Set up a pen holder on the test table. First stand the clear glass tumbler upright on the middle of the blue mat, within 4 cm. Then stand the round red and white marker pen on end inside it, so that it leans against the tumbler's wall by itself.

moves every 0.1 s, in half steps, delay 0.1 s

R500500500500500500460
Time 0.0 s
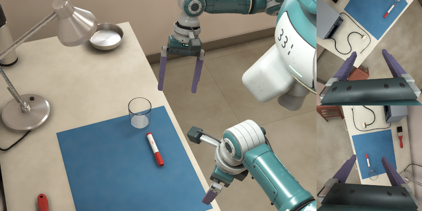C549 R521721450489593465401487496080e583665478 L539715375492597522542484589080e575654316

R498502503500504500460
R495504509497510501460
R489506519495520501500
R483508527492528502460
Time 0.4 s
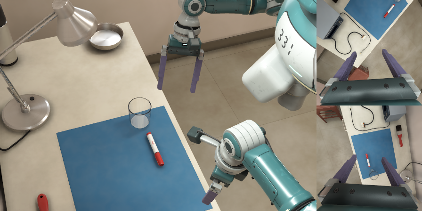C549 R520722452487592464401487500074e583665478 L539715375492597522542484589080e575654316

R480510533489534503500
R479510534489536503500
R478510536489538503500
R478510536491538504500
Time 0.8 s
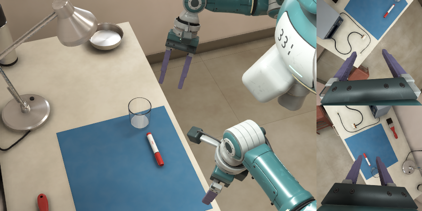C549 R516724458477589461404486525039e585666476 L539715375492597522542484589080e575654316

R478510536491538504500
R478510536490538501500
R477510538490538501500
R479510539489538503500
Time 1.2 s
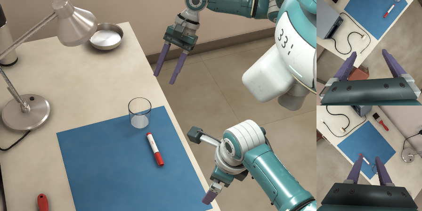C549 R512726466465586462415488551039e586667473 L539715375492597522542484589080e575654316

R480510537491536504500
R479512539491538504500
R477512538492538502500
R477512538489538503500
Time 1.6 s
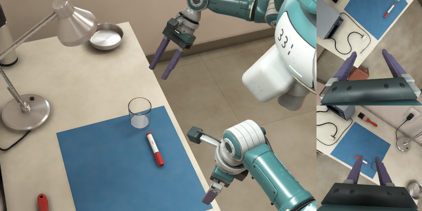C549 R507728475453582468434491575039e585669470 L539715375492597522542484589080e575654316

R480512537489536503500
R479514539489538503500
R481514535492536502500
R481514531492532502500
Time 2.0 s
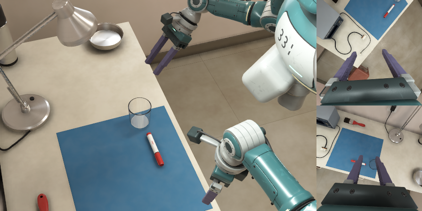C549 R503731481445579474453496588039e583670468 L539715375492597522542484589080e575654316

R484514523495526501500
R489512514497518501500
R494508506497512501500
hold
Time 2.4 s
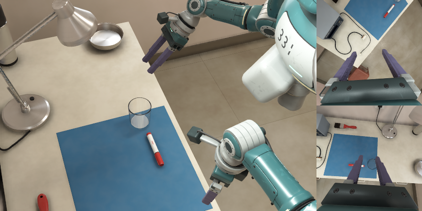C549 R500733485440577480468500595039e580672466 L539715375492597522542484589080e575654316

hold
R500500500
R500504500 L500504500
R500512500e501510503 L500512500e500512500
R500524500e501524503 L500524500e500524500
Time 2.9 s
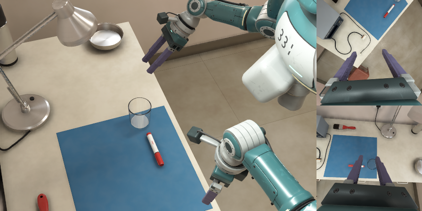C549 R500734486440577480470500595039e580672466 L539715375492597522542484589080e575654316

R500534500e502538501 L500534500e500536500
R500544500e498544499 L500544500e500544500
R500554500e496546500 L500554500e502548501
R502554501e496544500 L500554500e502546501
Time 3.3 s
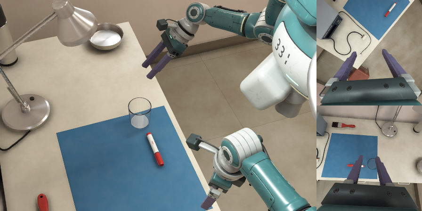C549 R500741485440577480469500595039e580678466 L539722375492597522542484589080e575661316

R499548502e497542501 L500548500e502544501
R500544500e500542500 L500544500e500544500
R500538500e502542501 L500540500e500542500
R500542500e500544500 L500540500e500542500
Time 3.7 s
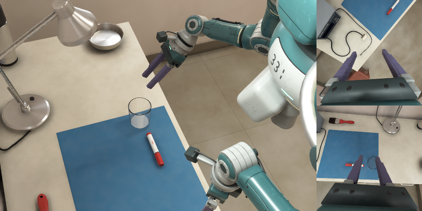C549 R500751486440577480469500595039e579687466 L539732375492597522543484589080e576670316

R500544500e500544500 L500542500e500544500
R500542500e500544500 L500542500e500542500
R500542500e500544500 L500544500e500544500
R500544500e500544500 L500544500e500544500
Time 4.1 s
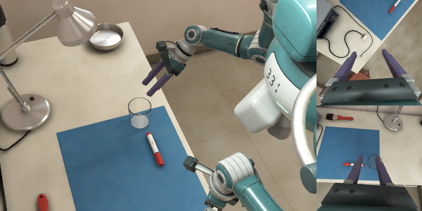C549 R500761486440577480469500595039e579698466 L539742375492597522542484589080e576682316

R500544500e500544500 L500544500e500544500
R500540500e500542500 L500540500e500542500
R500542500e500542500 L500542500e500542500
R500542500e500542500 L500542500e500542500
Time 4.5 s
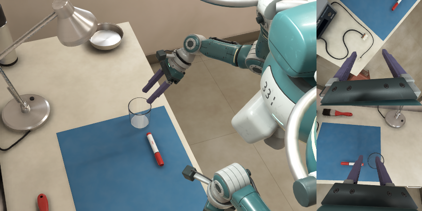C549 R500768485440577480469500595039e579705466 L539750375492597522542484589080e576688316

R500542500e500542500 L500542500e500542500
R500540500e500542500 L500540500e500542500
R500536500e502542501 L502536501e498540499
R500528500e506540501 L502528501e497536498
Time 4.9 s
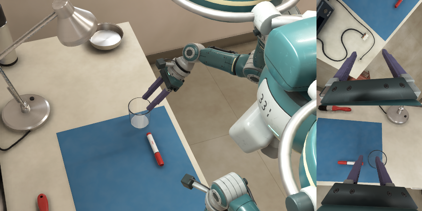C549 R500777485440577480469500595039e579714466 L539758375492597522542484589080e576697316

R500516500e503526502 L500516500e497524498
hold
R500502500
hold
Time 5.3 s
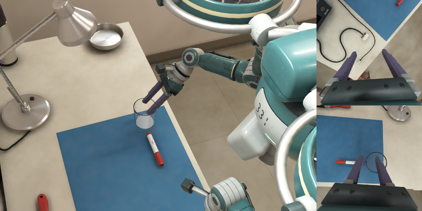C549 R500781485440577480469500595039e580719466 L539762375492597522542484589080e575702316

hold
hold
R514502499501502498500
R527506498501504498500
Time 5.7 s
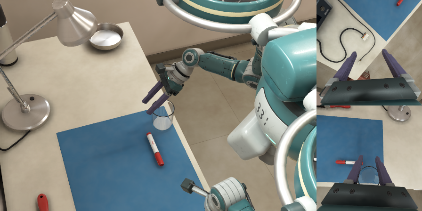C549 R500781485440577480469500595039e580719466 L539762375492597522542484589080e575702316

R530524493501506498500
R520542491501506498500
R502552489
R488552493
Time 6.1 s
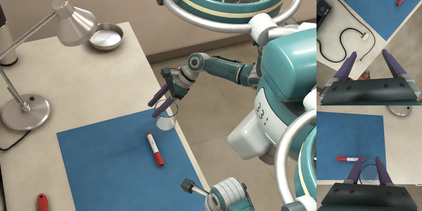C549 R505785484440578483473500596039e583720463 L540762375492597522542484589080e575702316

R481542496
R488530497
R497518498
R504512498499500497461
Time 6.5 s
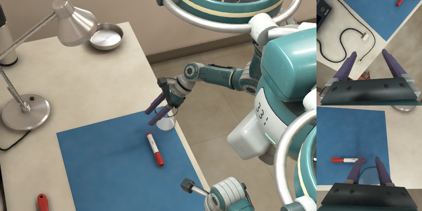C549 R502793483440578484473499596039e577721462 L539762375492597522543484589080e575702316

hold
R507506497
hold
hold
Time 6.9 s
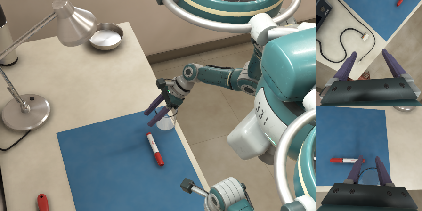C549 R502794483440578484473499596039e576721463 L539762375492597522542484589080e575702316

hold
hold
hold
hold
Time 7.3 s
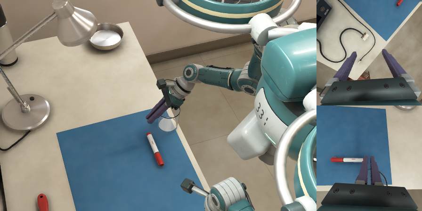C549 R502795483440579483473500596002e576721463 L539762375492597522542484589080e575702316

hold
R500498500
R500486500503500502500
R498472499505500503500
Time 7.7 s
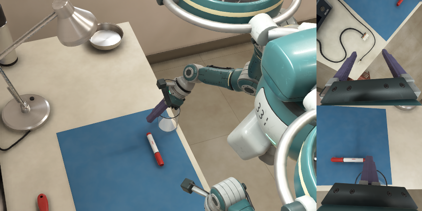C549 R502794483440579483473500596000e576721463 L539762375492597522542484589080e575702316

R498466496505500503500
R497470493506500501500
R498482496
R499494497
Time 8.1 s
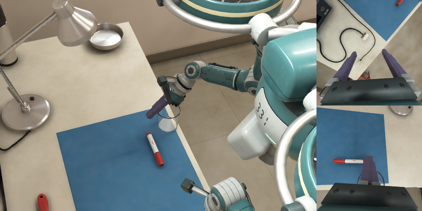C549 R502788482439578487473495596000e581721461 L539762375492597522542484589080e575702316

hold
hold
R514490499500502500538
R531480500498504499500
R555470498497508498500
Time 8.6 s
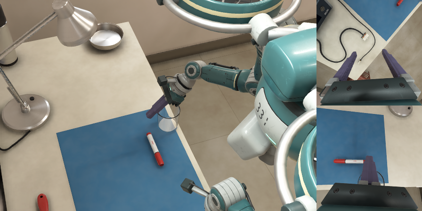C549 R503787482439578487474495596000e582721460 L539762375492597522542484589080e575702316

R568464499495510497500
R575468499495510497500
R571476499495508497500
R550494498496506500500
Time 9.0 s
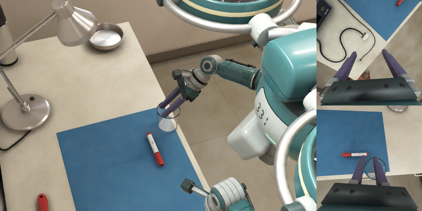C549 R515781482440579489480498598030e594719456 L539762375492597522542484589080e575702316

R531510500498504499500
R514512499498502499500
hold
hold
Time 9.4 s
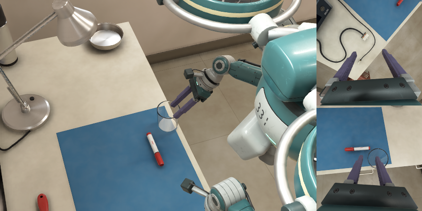C549 R523781482440580490483500599038e600717454 L539762375492597522542484589080e575702316

hold
R494516499
R485534498
R479550496
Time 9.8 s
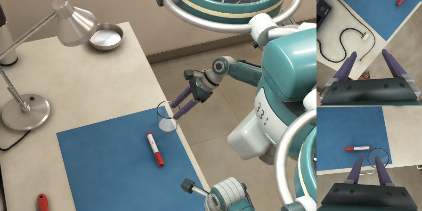C549 R522784482440580489483500599038e598718454 L539762375492597522542484589080e575702316

R477556495
R481550496
R486538496
R494520499
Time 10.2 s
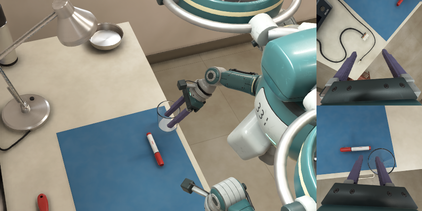C549 R518793481440579489483500598038e592720455 L539762375492597522542484589080e575702316

R497506501
hold
R500500500500500500462
hold
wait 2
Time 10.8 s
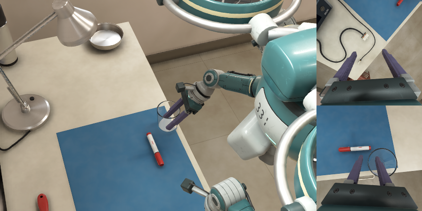C549 R517795481440580489483500598037e590720455 L539762375492597522542484589080e575702316

hold
hold
hold
hold
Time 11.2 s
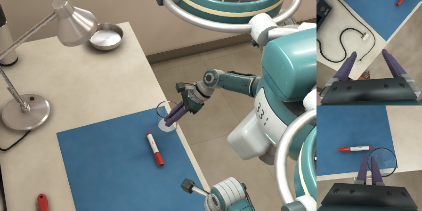C549 R518795481440580489483500599009e590720455 L539762375492597522542484589080e575702316

R500498500
R500486500502500501500
R499472497504500500500
R498466496506500501500
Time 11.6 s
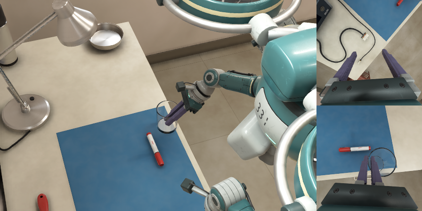C549 R518793481440580490483499598008e591720455 L539762375492597522542484589080e575702316

R492466498508500502500
R495478497
R498490499
hold
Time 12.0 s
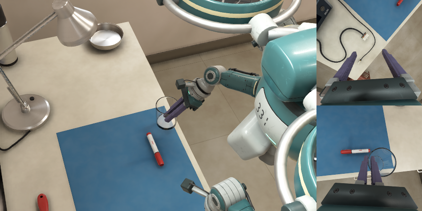C549 R517788480440580493483495598008e594720452 L539762375492597522542484589080e575702316

hold
hold
R489496484502494501500
R475494459502488501500
R458492430500478500500
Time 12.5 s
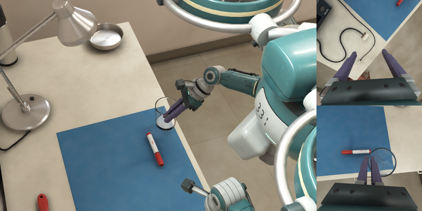C549 R516787478440579492480495598008e594720452 L540762375492597522542484589080e575702316

R446492411500470500500
R439494400500466500500
R438496394502466501500
R439500396501466503500
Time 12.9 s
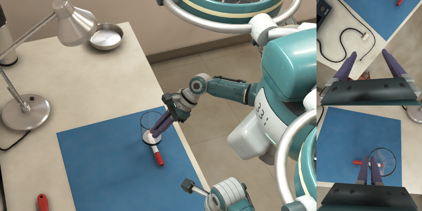C549 R503786457444580479458495591008e585723448 L539762375492597522542484589080e575702316

R442506399499466502500
R450520416500470500500
R462532435500474500500
R480536464
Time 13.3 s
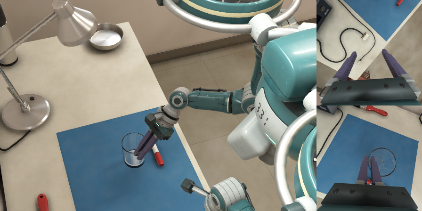C549 R493789440449580468441495581008e576724446 L539762375492597522542484589080e575702316

R492530486502494501500
R501518498
hold
hold
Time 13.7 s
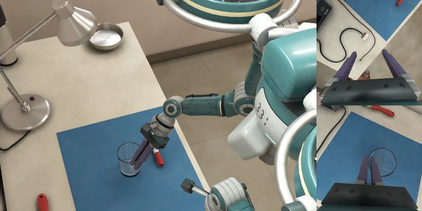C549 R491795437450580466437494578008e571724446 L539762375492597522542484589080e575702316

R502502501498500499532
hold
hold
hold
hold
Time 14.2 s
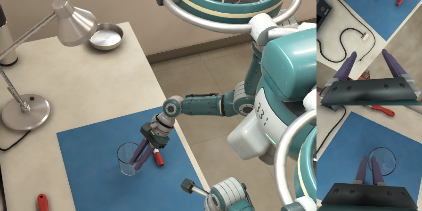C549 R492795437451580465437495578019e571724446 L539762375492597522542484589080e575702316

hold
hold
hold
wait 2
R502480504502500501500
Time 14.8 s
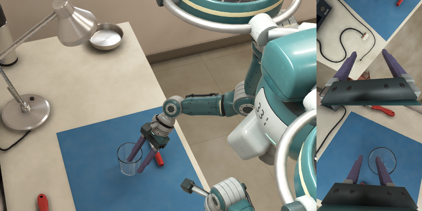C549 R492795437451580465437495578040e571724447 L539762375492597522542484589080e575702316

R508460507
R515448509508496498500
R520448510514490497500e526498511
R520460510520482494500
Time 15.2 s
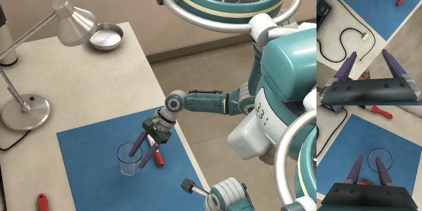C549 R494787439452581468436492576040e576724447 L539762375492597522542484589080e575702316

R522478511527478490500
R523490509531476491500
R528496508532476489500
R530500509531476488500
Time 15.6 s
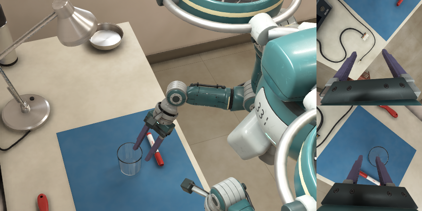C549 R498782440460588476426484565040e577723449 L539762375492597522542484589080e575702316

R527502509531474488500
R527506509531474491500
R525510508531476491500
R525514508531476491500
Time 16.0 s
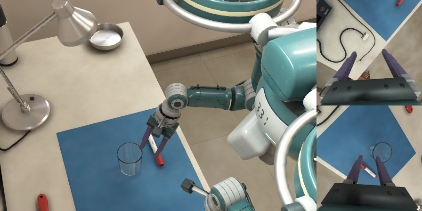C549 R503783442470595490414477547040e577723450 L539762375492597522542484589080e575702316

R523514509530476490500
R523516509531476488500
R520518510531476488500
R516518508532476489500
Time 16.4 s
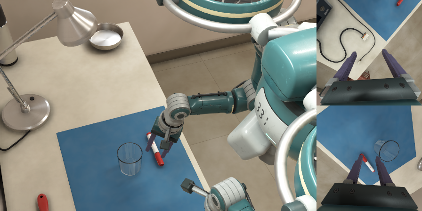C549 R509786444478597509406476523040e576723450 L539762375492597522542484589080e575702316

R515520509531476491500
R514520508531476491500
R511522509530476490500
R508522507530476490500
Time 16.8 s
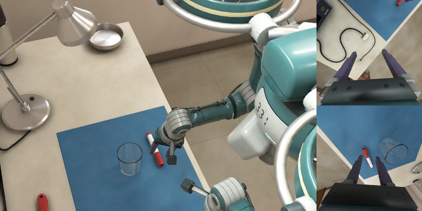C549 R512790446481595525402479504040e575724449 L539762375492597522542484589080e575702316

R506522509532476489500
R505520508531476491500
R505520508530476490500
R503520507527478490500
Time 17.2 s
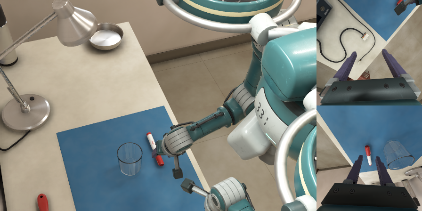C549 R513794447482589542402488484040e571724446 L539762375492597522542484589080e575702316

R500518504524480491500
R500512504518486494500
R500508504514490497500
hold
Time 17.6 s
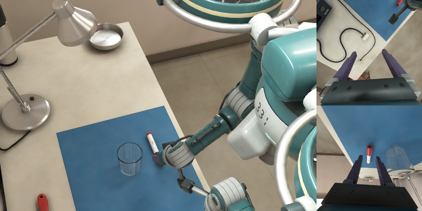C549 R513798449480582554405498469040e567723442 L539762375492597522542484589080e575702316

R500502500503498499500
hold
hold
R497514505498500499500
R494528510
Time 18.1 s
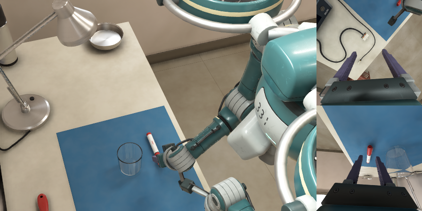C549 R513798449480580557406500467040e566723442 L539762375492597522542484589080e575702316

R492540516
R492544516
R493538515
R497528510
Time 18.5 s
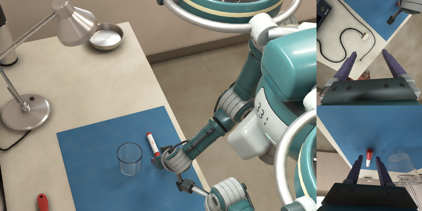C549 R512806452480580557406500467040e561722440 L539762375492597522542484589080e575702316

R498516503
hold
R500500500
R502500501500500500460
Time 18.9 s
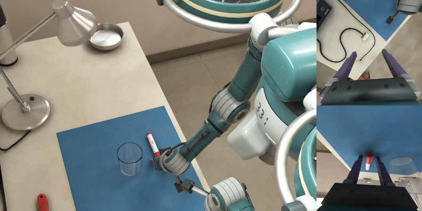C549 R511809453480580556406500467040e557721438 L539762375492597522542484589080e575702316

hold
hold
hold
hold
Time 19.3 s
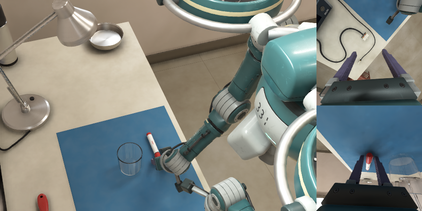C549 R511809453480580557406500467023e557721438 L539762375492597522542484589080e575702316

hold
R498496499
R498480499
R500464500
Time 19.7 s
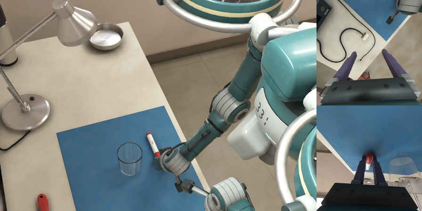C549 R511809453480580556406500467019e559722439 L539762375492597522542484589080e575702316

R502458501
R501460503501500498500e523506528
R501476503
R501490503
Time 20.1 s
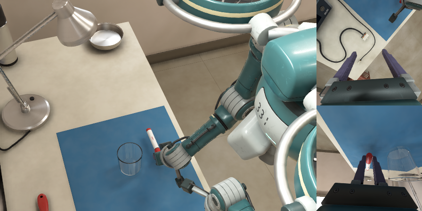C549 R511801453480580556406500467019e563723443 L540762375492597522542484589080e575702316

hold
hold
hold
R497486498493502503500
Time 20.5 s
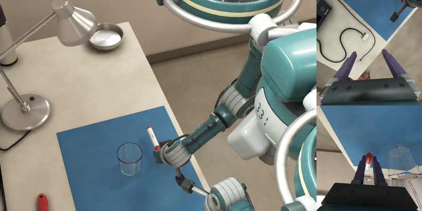C549 R512800453481580556406501467019e564723444 L539762375492597522542484589080e575702316

R494468494487504506500
R488448488479508508500
R484434481471512508500
R477428472466514510500
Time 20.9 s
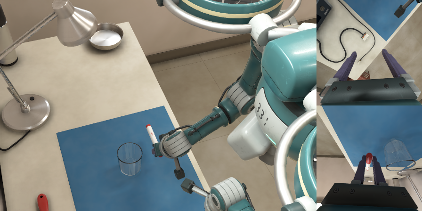C549 R510793451479585548405493471019e568724448 L540762375492597522542484589080e575702316

R476428467465514512500
R476436462467514513500
R475440459465514512500
R474444458465514512500
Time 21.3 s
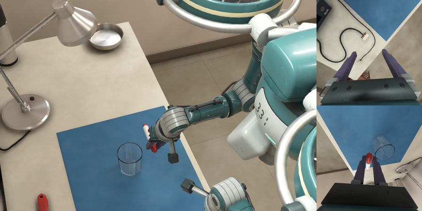C549 R505779445475593528404479484019e571724450 L539762375492597522542484589080e575702316

R473448460465512512500e495500497
R473456460465512512500
R474460461464514513500
R474466461464514513500
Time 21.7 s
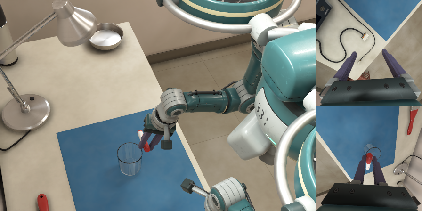C549 R500768436469595507405469499019e570724449 L539762375492597522542484589080e575702316

R475470464465514512500
R473480467465514512500
R474490473465514512500
R479508488464512513500
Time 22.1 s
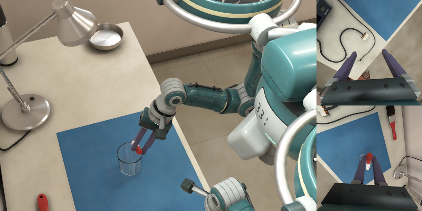C549 R494763429461591486409463517019e571724446 L539762375492597522542484589080e575702316

R485524505465512512500
R491540523468512511500
R494552534473510510500
R493564535484508507500
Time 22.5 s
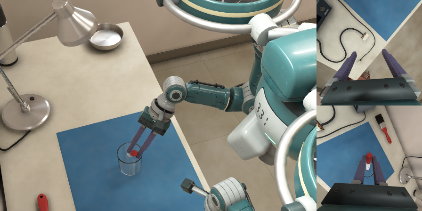C549 R491769431452582469414462534019e575724447 L539762375492597522542484589080e575702316

R494570529493504503500
R493558519
R496542514
R498522508
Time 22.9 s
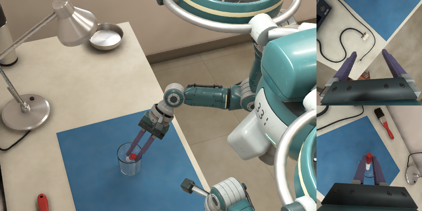C549 R490782436450579466415462538019e574724450 L539762375492597522542484589080e575702316

hold
hold
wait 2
R501500498500500500516
hold
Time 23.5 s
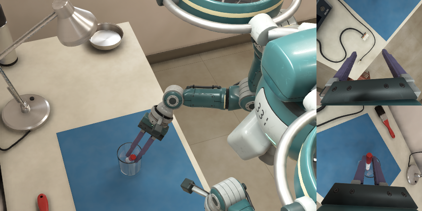C549 R490783437450580466415462538019e574724450 L539762375492597522542484589080e575702316

hold
hold
hold
hold
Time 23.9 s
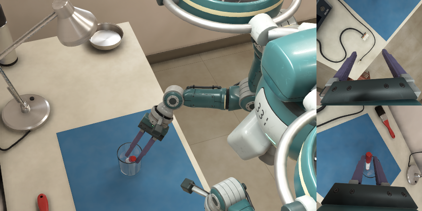C549 R490783437450580466415462538030e574724450 L539762375492597522542484589080e575702316

hold
hold
R503492502
R509480508
R519464514500500500540
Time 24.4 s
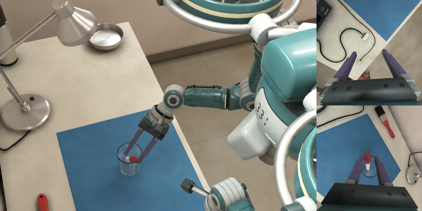C549 R491782437450579466415462538035e575724450 L539762375492597522542484589080e575702316

R530444520500500500540
R538430523500500500540
R538422526500500500540e538490530
R535424523498500499540e531488530
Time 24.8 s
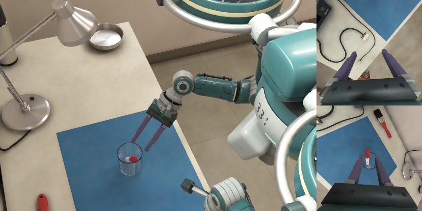C549 R497770441449579467416462538040e581723453 L539762375492597522542484589080e575702316

R530430520498500499535
R522444513
R515460509500498500500
R508476507
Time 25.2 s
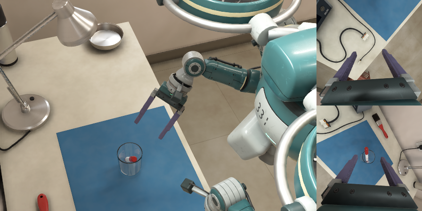C549 R503757445450580466415462538076e587721458 L539762375492597522542484589080e575702316

R503490502
hold
hold
hold
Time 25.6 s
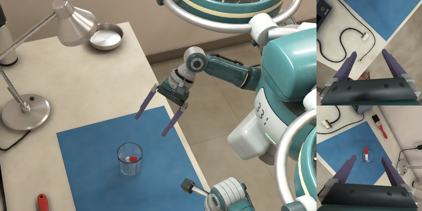C549 R503755445450580466415462537080e587720459 L539762375492597522542484589080e575702316

hold
hold
hold
hold
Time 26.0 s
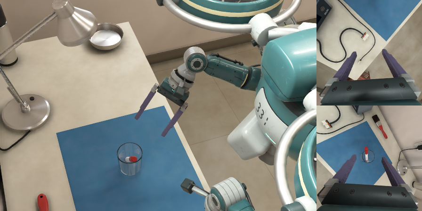C549 R503755445450579466415462537080e587720459 L539762375492597522542484589080e575702316

hold
hold
hold
hold
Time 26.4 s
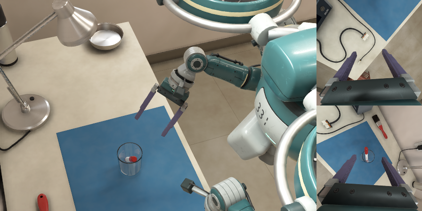C549 R503755445450579466415462537080e587720459 L539762375492597522542484589080e575702316

done
